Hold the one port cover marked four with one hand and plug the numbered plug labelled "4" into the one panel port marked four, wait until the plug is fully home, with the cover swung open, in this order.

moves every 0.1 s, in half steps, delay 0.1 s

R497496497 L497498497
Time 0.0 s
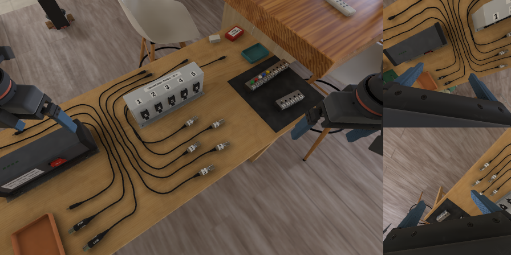C564 R571598293500600500400500505110e623561177 L418600299500600500600500495110e308560238

R498498499501510498500 L512498499502498501500
R497500501505526494500 L534500502504496502500
R497502501507540490500 L558502508507496503500
R497502501509550491500 L573504513508494506500
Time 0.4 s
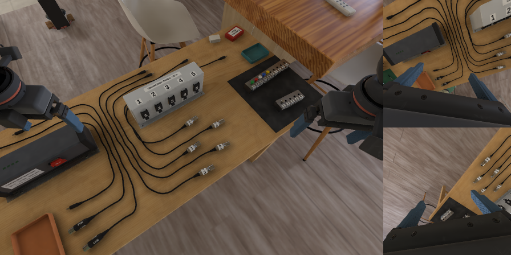C564 R571598293504600502403504522110e623561178 L425601300498600503600502498110e314560241

R497502503511556490500 L587508517512490508500e591492546
R497502501513560491500 L592512524516488507500e598492544
R497500501515562491500 L594514529518488508500e604498542
R497500503518562490500 L592518535518486508500e615498541
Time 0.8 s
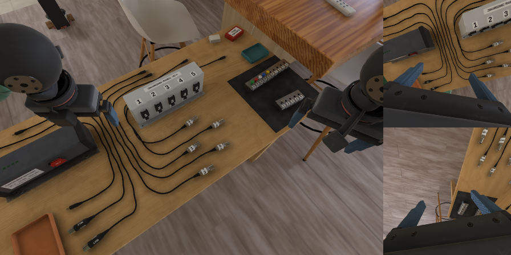C564 R572600294515599508426505567110e623561178 L448605307490599514599509508110e333557250

R495500502519562491500e492500518 L594520540520484509500
R496500500520562494460 L590524543523484508460e621502533
R497498501522562495460e490500517 L590526547525484507460
R499504502522560495460 L583534550527484508460
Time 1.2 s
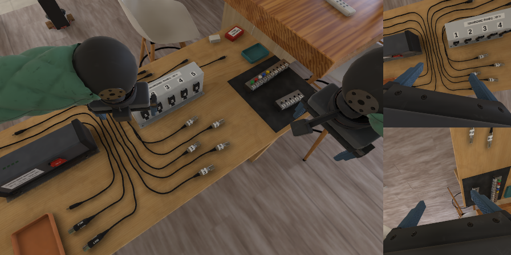C564 R572601295525596514464496593080e622561179 L468611317481594528597513522093e356557256

R496494505527560494460 L580528556527482508460e626508517
R496498500526560496460 L575534558527482508460
R498500499528558497500 L570540558530484507471
R497502501529558498500 L569546562532484506500
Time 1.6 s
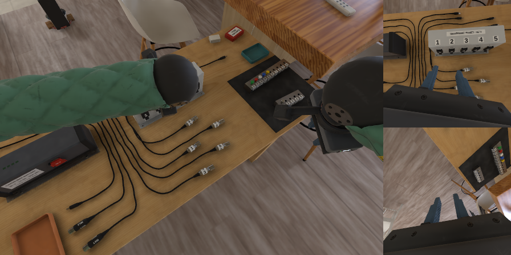C564 R571601296534592519502479598030e622561179 L483619328472587541593513535035e380558259

R497500503531558499500 L565548565532484506500
R497500503533558500500 L558554566532484506500e632542489
R497500503535556500500 L550560564533484504500
R497500501535552500500 L541560560533486504500
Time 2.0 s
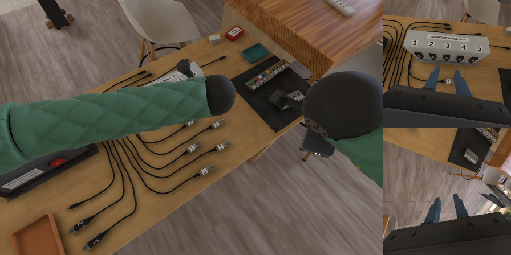C564 R571602297543587524542457580030e621563181 L496630343463575555587507549035e404565257

R496500500534548502500 L525564551528490502500
R495498502531542503500 L514560542522494501500
R493500501528536502500 L501554531515496500500
R495500502522530501500 L495544520e552546482
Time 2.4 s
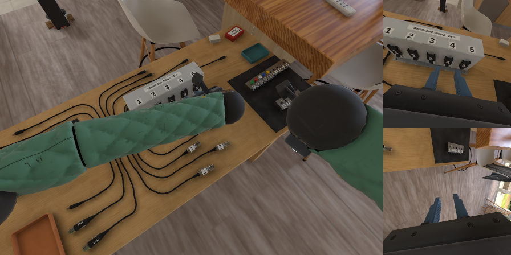C564 R571603298550582529564443551030e621565182 L501644353458565564584500555035e417576253

R496498500514520502500 L493528510
R496496498506508501500 L495510502
hold
R499496497
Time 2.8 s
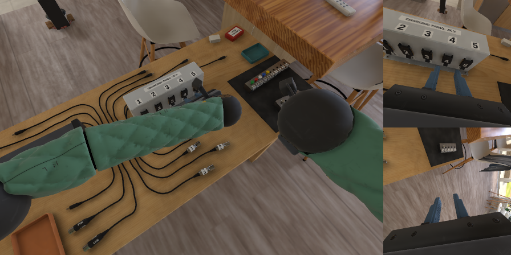C564 R571603298552580529569440541030e620566183 L500648354458564564584500555035e419578253

hold
hold
R496496498 L497496497
R495494498 L495494496
R495492496
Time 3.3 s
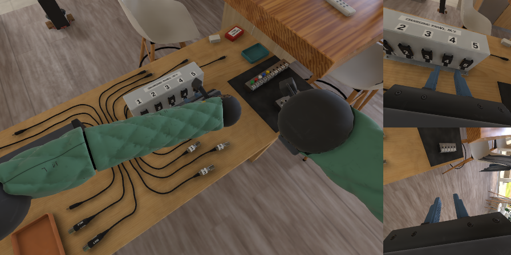C564 R571603298552580529569440541030e620566183 L500648354458564564584500555035e419578253

L495494496
hold
hold
L492508503
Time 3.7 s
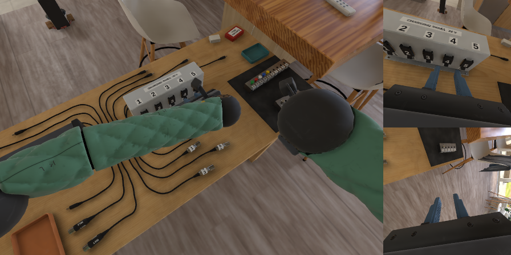C564 R571603298552580529569440541030e620566183 L500648354458564564584500555035e418578253

R496496498 L487520509
L485528513
L484528515
L484526515500500500500
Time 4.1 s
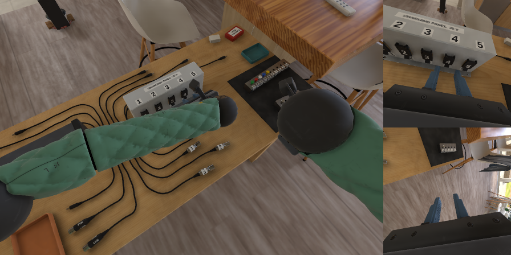C564 R570603298552580529569440541030e620566183 L498653357458564564584500555035e419582253

L485522513
L487516509
L488512508500500500500
L490508507
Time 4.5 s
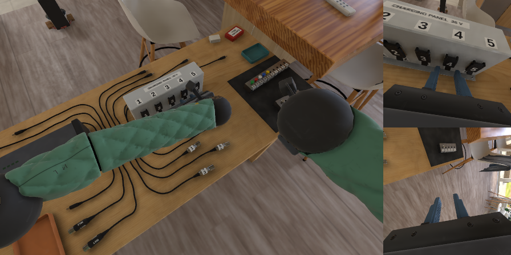C564 R571603298552580529569440541030e620566183 L495658360458564564583500555035e420586252

L494504504
L495500502
hold
L497496497
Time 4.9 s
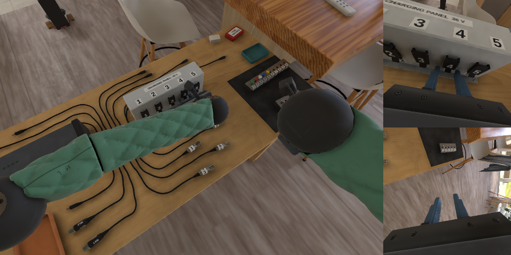C564 R571603298552580529569440541030e620566183 L494660362458564564583500555035e420587252

L497496497500500500497
L497496497
hold
L497496497500500500497
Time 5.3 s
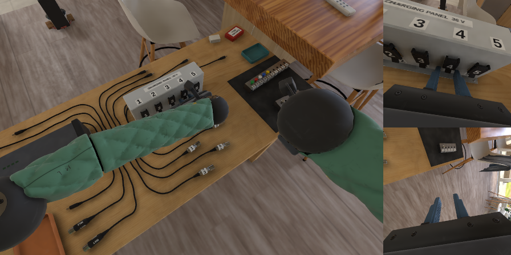C564 R570603298552580529569440541030e620566183 L494660362458564564583500555032e420587252

L497496497
L497496497500500500497
hold
L497496497500500500497
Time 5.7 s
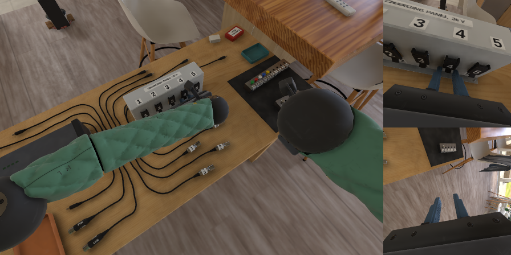C564 R571603298552580529569440541030e620566183 L494660362457564564583501555026e420587251

hold
L497496497501500498497
hold
L497496497500500500497
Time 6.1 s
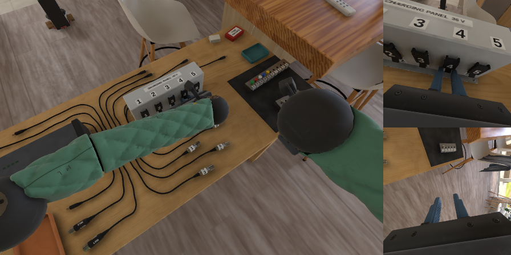C564 R571603298552580529569440541030e620566183 L494660361458564564583500555020e420587252

hold
L497496497500500500497
hold
L497496497500500500497
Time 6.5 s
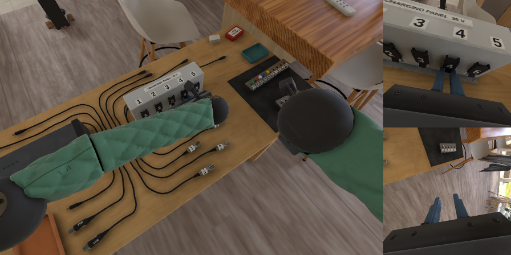C564 R571603298552580529569440541030e620566183 L495660362458564564583500555014e420587252

hold
hold
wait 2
R487512505506508501500 L499494493494502493500
R475530513513516501500 L503494488488502488500
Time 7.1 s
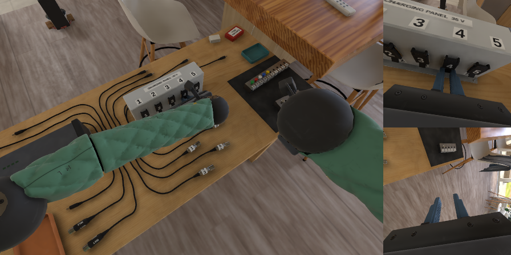C564 R570604298553580530570440539030e620567184 L495660361459566563584500554014e419587252

R464544521519522502500 L502494486481502483500e508506497
R460548526525526503500 L505492485479504479500
R455556528531532505500 L506490483477504479500
R454558530533536504500 L506488481476504476500
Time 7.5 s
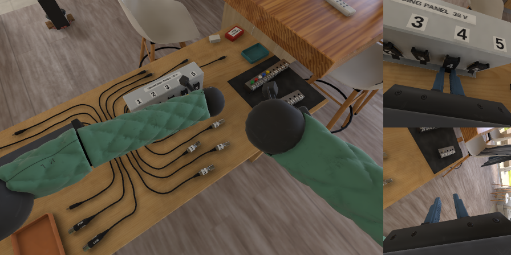C564 R562616304557576532577437513030e615573192 L497659359471580552585496553014e413585254

R455556528535538505500 L506488481476504476500
R455552528537536506500 L506486483476504476500
R455550526539534507500 L508484482477504474500
R455550526541534507500e456534548 L506482483477502474500
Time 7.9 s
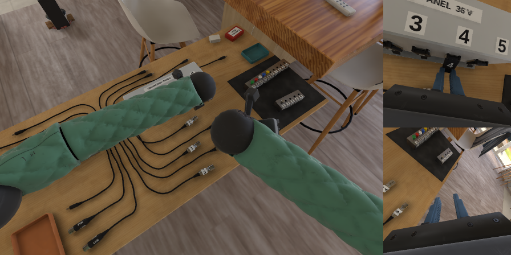C564 R551630312564568536577444469030e607583202 L499657355492594534585489551014e407586255

R457548527541534507500e455508552 L505480485477502474500
R456544529541532507500e451498555 L504480486477502474500
R454544530542532508500e445496559 L504480486477502474500
R452544529542532508500e440498561 L501478487477502474500
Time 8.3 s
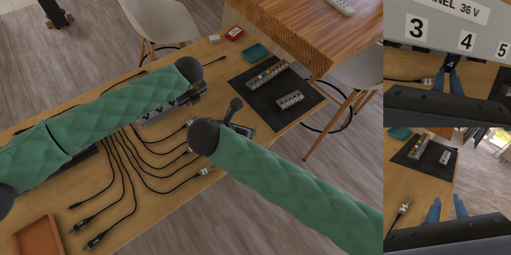C564 R543639317569561539570460440030e598582212 L500654353508598519583483553014e403589255

R451544531542530508500e435500561 L500478489477500474500
R451542531542528510500e431498561 L500478491477500474500
R446540533542528510500e424498562 L500476491477498474500
R443538534540524509500e417500563 L499476493477498472500
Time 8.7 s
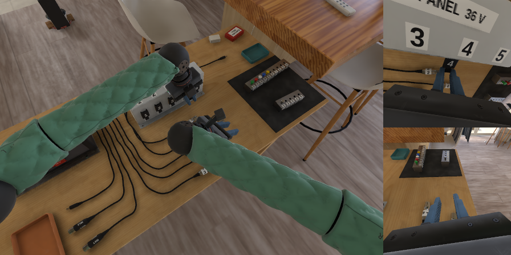C564 R531651326574552541553491416030e584580224 L501649352530595498578476557014e402592255

R446532533526514505500e419490558 L496476494478498475500
R450526528514506504500e421480554 L496476494478498475500
R458516525e433496542 L494478493478498475500
R466510517e450514528 L494480495479498478500
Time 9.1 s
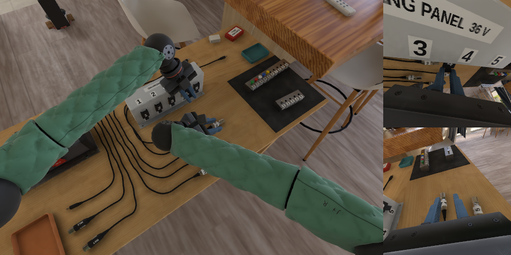C564 R522656332575550543549500413030e570576234 L501646352546587485573472562014e403594255

R481504507500500500500 L494482493482498481500
R494498499 L494484493487496485500
L493486492491498491500
R496496498 L493490490497500497500
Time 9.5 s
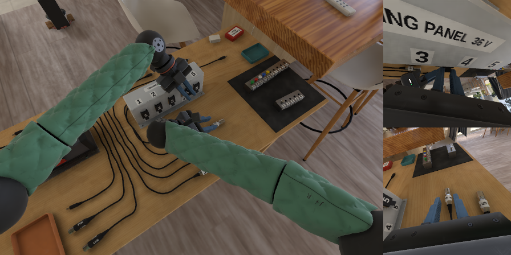C564 R520657333575550543549500413030e568576236 L501644353556580477569472567014e407593254

hold
hold
L493492490
hold
hold
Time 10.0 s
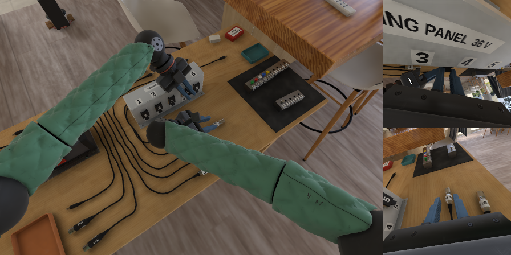C564 R520657333575550543549500413030e568577236 L501644353556580477569471567014e406594254

R499494497
hold
hold
hold
R506510501
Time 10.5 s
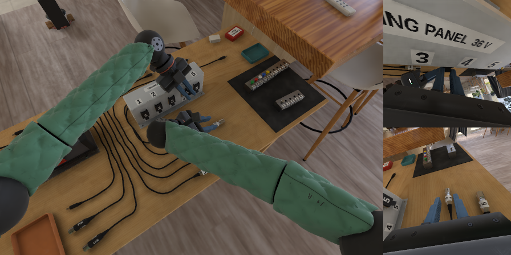C564 R520657333575550543549500413030e568576236 L501644353556580477569471567014e406594254

R512522503
R514524504500502500500
R509520504
R504516502
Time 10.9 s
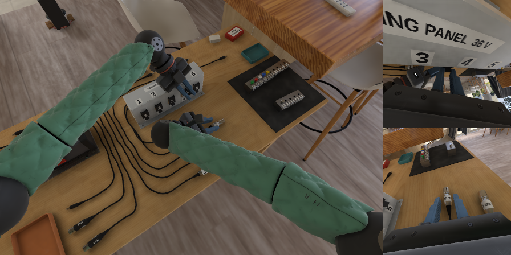C564 R523663335576550542548500413030e568580235 L501644353556579477569471567014e406594254

R500512500
hold
hold
R499496497500500500470
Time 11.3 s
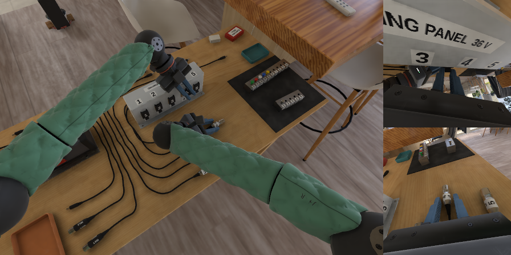C564 R523665335576550542549500413030e567581235 L501644353556579477569471567014e406594254

R499496497
hold
hold
hold
hold
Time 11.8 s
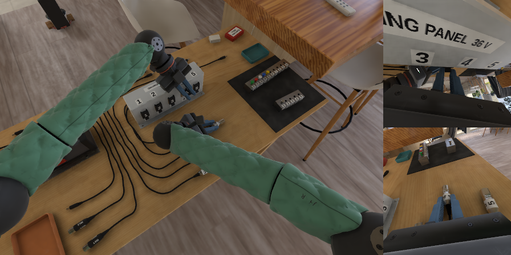C564 R523665335576550542549500413017e568581235 L501644353556580477569471567014e406594254

hold
hold
R497478497499494502500
R494460495496488505500
R493454492492478507500
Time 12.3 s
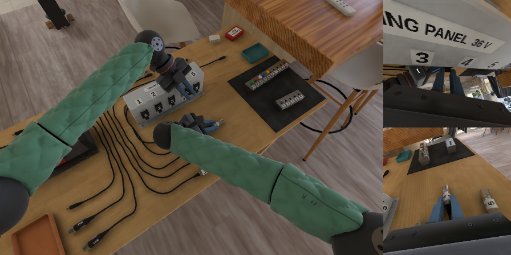C564 R523661335573552545552500415017e570578234 L501644353556579477569471567014e406594254

R493462490490470508500
R493466490490462508500e542470475
R491470491488458508500
R488472492487456505500
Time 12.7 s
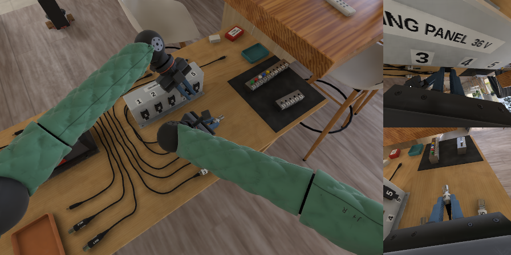C564 R522655333558559556570497429017e581570227 L501644353556580477569471567014e406594254

R487476494489456504500
R487480494490456502500
R487484494492454499500e529486476
R487484499495454498500e525486478 Le555474490
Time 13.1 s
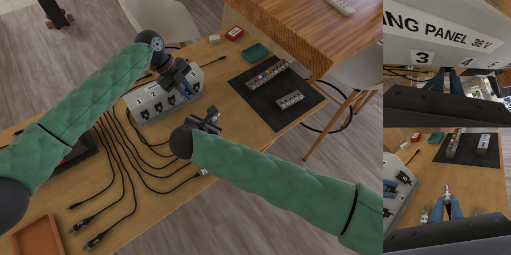C564 R519651332537565566590494456017e591565220 L501644353556580477569471567014e406595254

R485488500497454497500e522490479
R487490501500454496500
R487496501500456496500
R486492507502454495500
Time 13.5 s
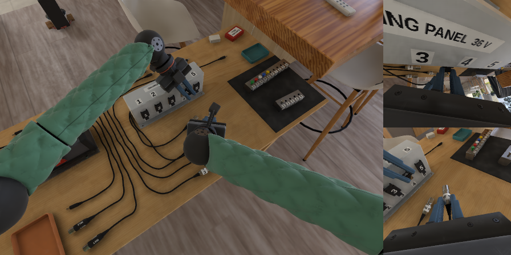C564 R517649332515566574599490489017e597562214 L501644353556580477569471567014e405594254

R485494509507454494500e511502490
R484498510511456496500e508502493
R481500513512454497500e503512497
R479504517514456498500e506544496
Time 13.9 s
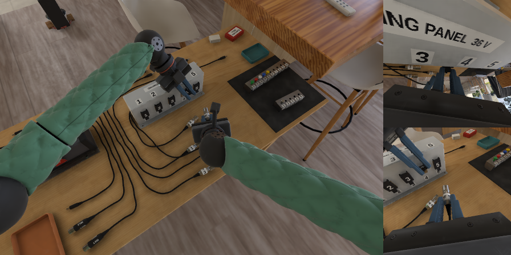C564 R514649335491561579597486522017e601562210 L501643353556580477569471567014e406594254

R479504521515456500500e507562494 Le560478490
R477506527517460501500e501574498 L493494490
R475506531516464503500e490572508
R469502534512478503500e477554522
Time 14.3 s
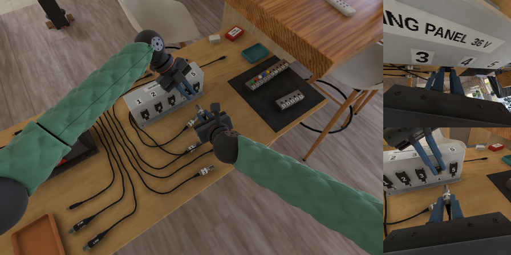C564 R509651340467553578586481548017e603573207 L501643353556580477569471567014e406593254

R464500536506490501500e465540535
R465498535e462538536
R477498527e467532529
R488500512
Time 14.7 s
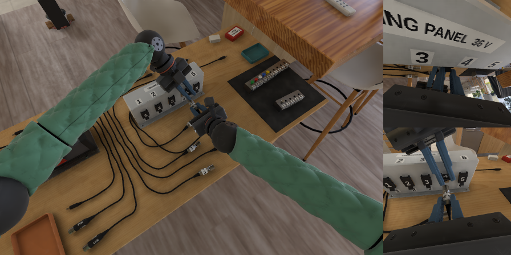C564 R502651348461549577582480554017e598580212 L501644353556579477569471567014e406593254

hold
hold
R499496497
hold
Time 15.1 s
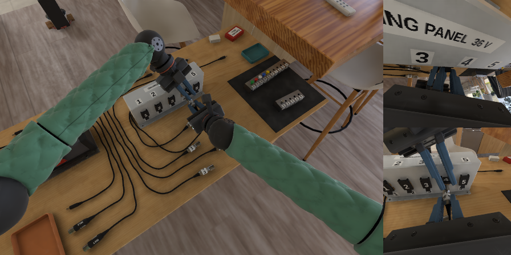C564 R502651350461549578582480554017e598581212 L501644353556580477569471567014e406593254

R495498502
R491498505
R492498507
R494498508
R492498507
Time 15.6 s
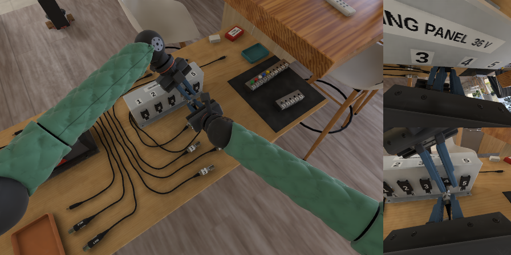C564 R501652352461549578582480554017e596581214 L501644353556579477569471567014e406593254

R490498507
R491498505
R492496503
R494496504
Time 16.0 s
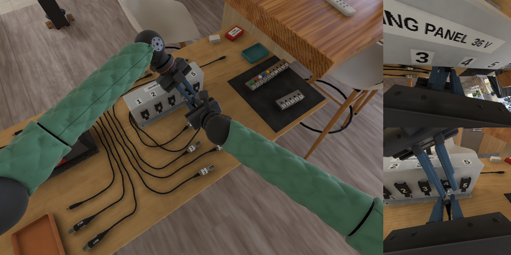C564 R500652353461549578582480554017e595581215 L501644353556580477569471567014e406593254

R495496502
R495498502
hold
R496496500
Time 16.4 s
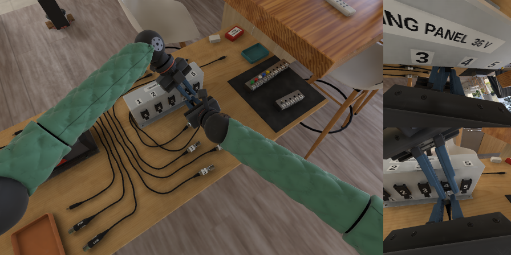C564 R499652354461549578582480554017e594581216 L501644353556580477569471567014e406593254

R495496502
R492496503
R492496503
hold
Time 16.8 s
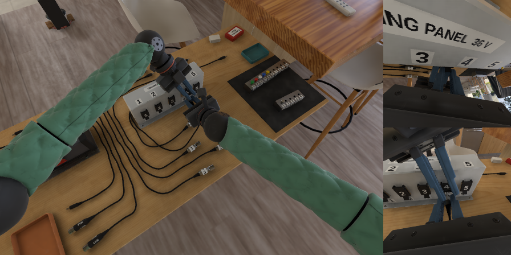C564 R498652355461550578582480554017e593581217 L501644353556580477569471567014e406593254

hold
R492496503501500503500
R490496507
R490496508
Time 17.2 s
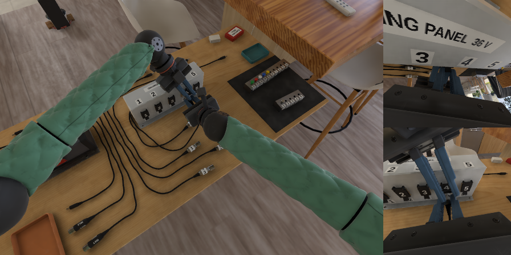C564 R498652356461549578582481554017e592582217 L501644353556580477569471567014e406593254

R490496507
R490496508
R489496510
R488496512
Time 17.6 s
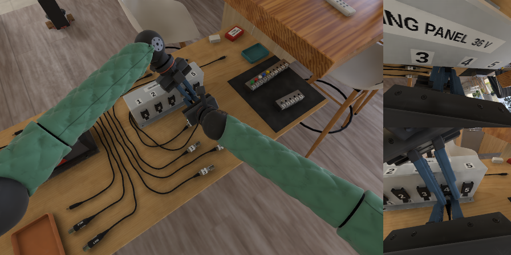C564 R498652357460549577582481554017e591581218 L501644353556580477569471567014e406593254

R487496514
R489496510
hold
hold
R496496500e482500516
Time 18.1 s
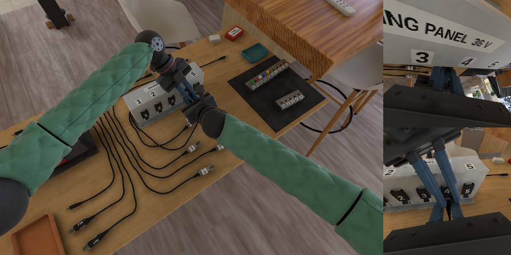C564 R497652358461550577582481554017e590581219 L501644353556580477569471567014e406593254

R499496493e489502510
R499496493e490508508
R499496493e490506508
Re485498513
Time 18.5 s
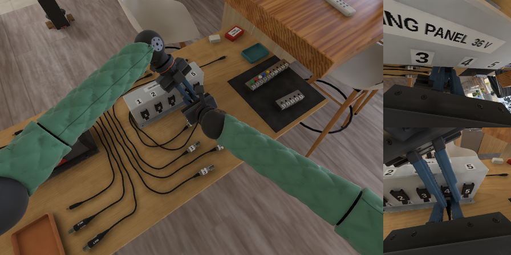C564 R497652358461549578582481554017e591581219 L501644353556579477569471567014e406593254

L491494491
hold
hold
R498496495500500500510
R497496497500500500509
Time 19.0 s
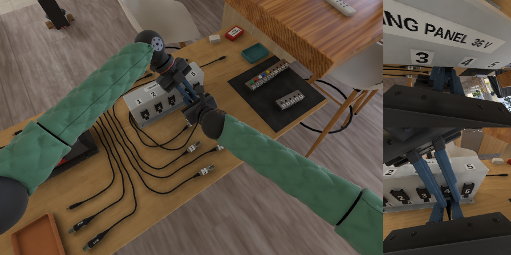C564 R497652358461549578582481554017e591581219 L501644353556579477569471567014e406593254

hold
R499496493
R505494485 L493492490
R512492474
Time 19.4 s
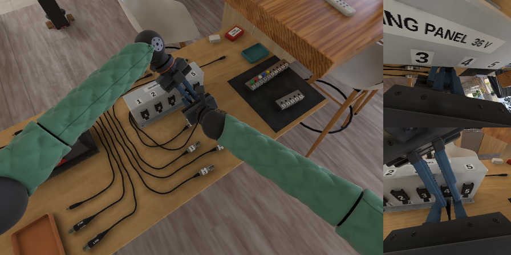C564 R497652357460549578582481554026e592581218 L501644353556580477569471567014e406593254

R517484466
R523476460 L493494490
R527464455 L494498489
R525456454 L495504487
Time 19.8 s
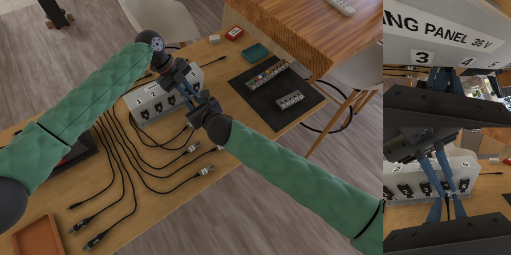C564 R503647348461549578582481554026e600579210 L501644353556580477569471567014e406594254

R523450460 L495510487
R518450464e514454489 L494512489
R515452472e511458490 L493512490
R508462477 L491510491500500500512
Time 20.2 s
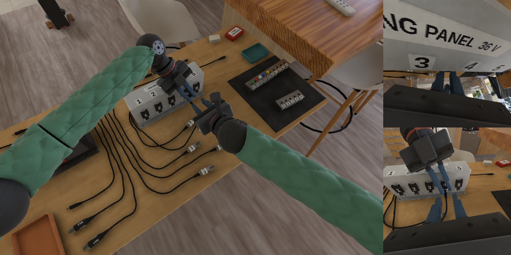C564 R507638342461548578582481554026e606571204 L502647352556580477569471567014e406595253

R506480487 L491504491
L493502492
R496498498 L497496492
hold
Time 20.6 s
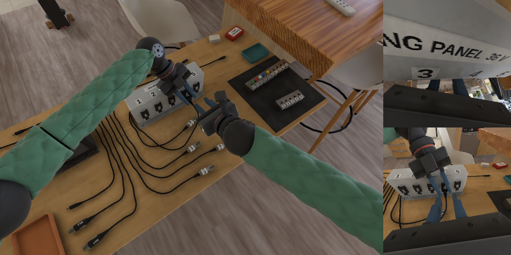C564 R509634340460549578582481554026e607569203 L501648352556579477569471567026e407596253

hold
L495492491
L488482492
L483470494
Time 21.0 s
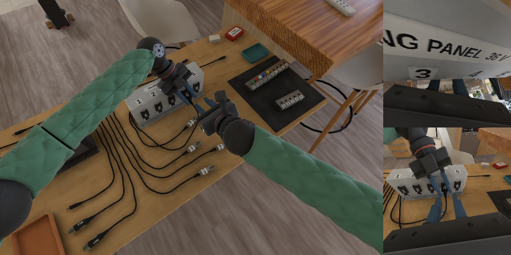C564 R509634340460549578582481554026e607569202 L501647352556580477569471567026e405596254

L476460494
L473454488
L470450480
L468448474
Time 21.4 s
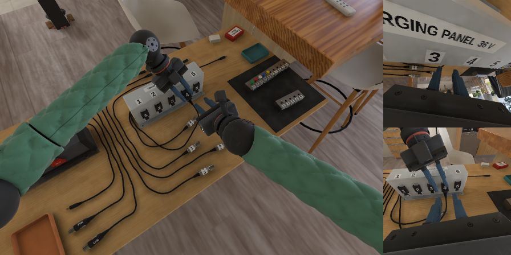C564 R508634340460549578582481554026e607569203 L496640351556580477569471567026e395596255

L469450471e467494505
L473456468
R499498497 L475464469
L480470471
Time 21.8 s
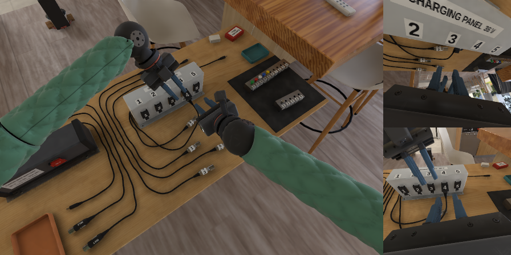C564 R508634340460549578582481554026e607570202 L491631345556580478569471567026e381596256

L489482482
hold
hold
hold
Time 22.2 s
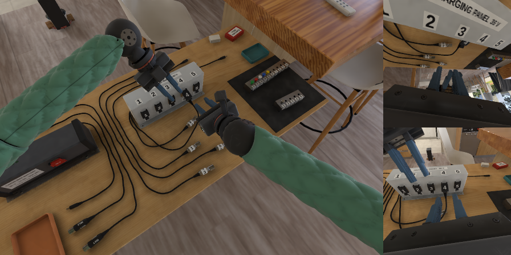C564 R509634340460549578582481554026e607570202 L489628342556580477569471567026e378597256

L497496497
hold
R497496497 L497494497
L498494495
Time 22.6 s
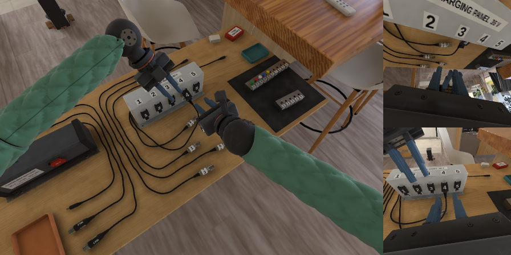C564 R509634340460549578582481554026e607570202 L489628342556580477569471567026e378597256

R496496498
hold
hold
R497498497
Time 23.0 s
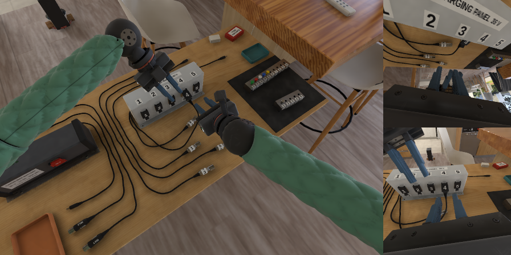C564 R508634340460549578582481554026e607570202 L489628342556580477569471567026e378597256

hold
hold
hold
hold
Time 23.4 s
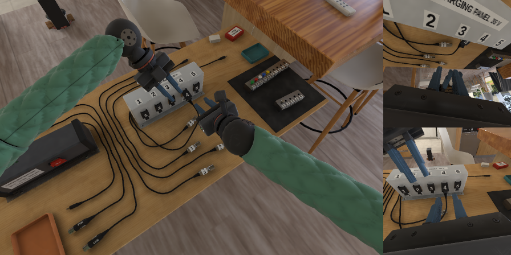C564 R508634340460549578582481554026e607570202 L489628342556580477569471567026e378597256

hold
hold
hold
hold
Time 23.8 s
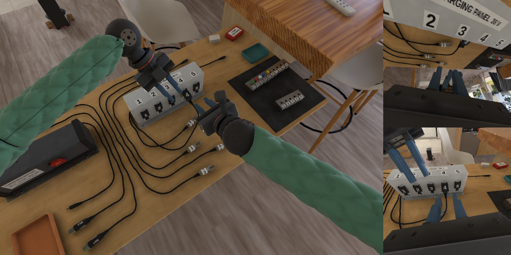C564 R508634340460549578582481554026e607570202 L489628342556580477569471567026e378597256

hold
hold
hold
hold
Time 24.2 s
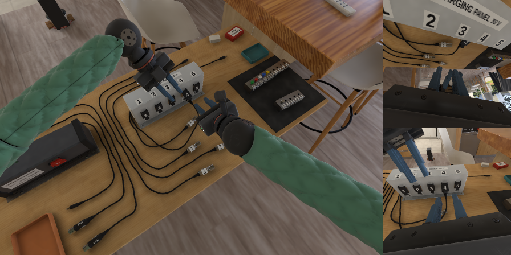C564 R508634340460549578582481554026e607570202 L489628342556580477569471567026e378597256

done
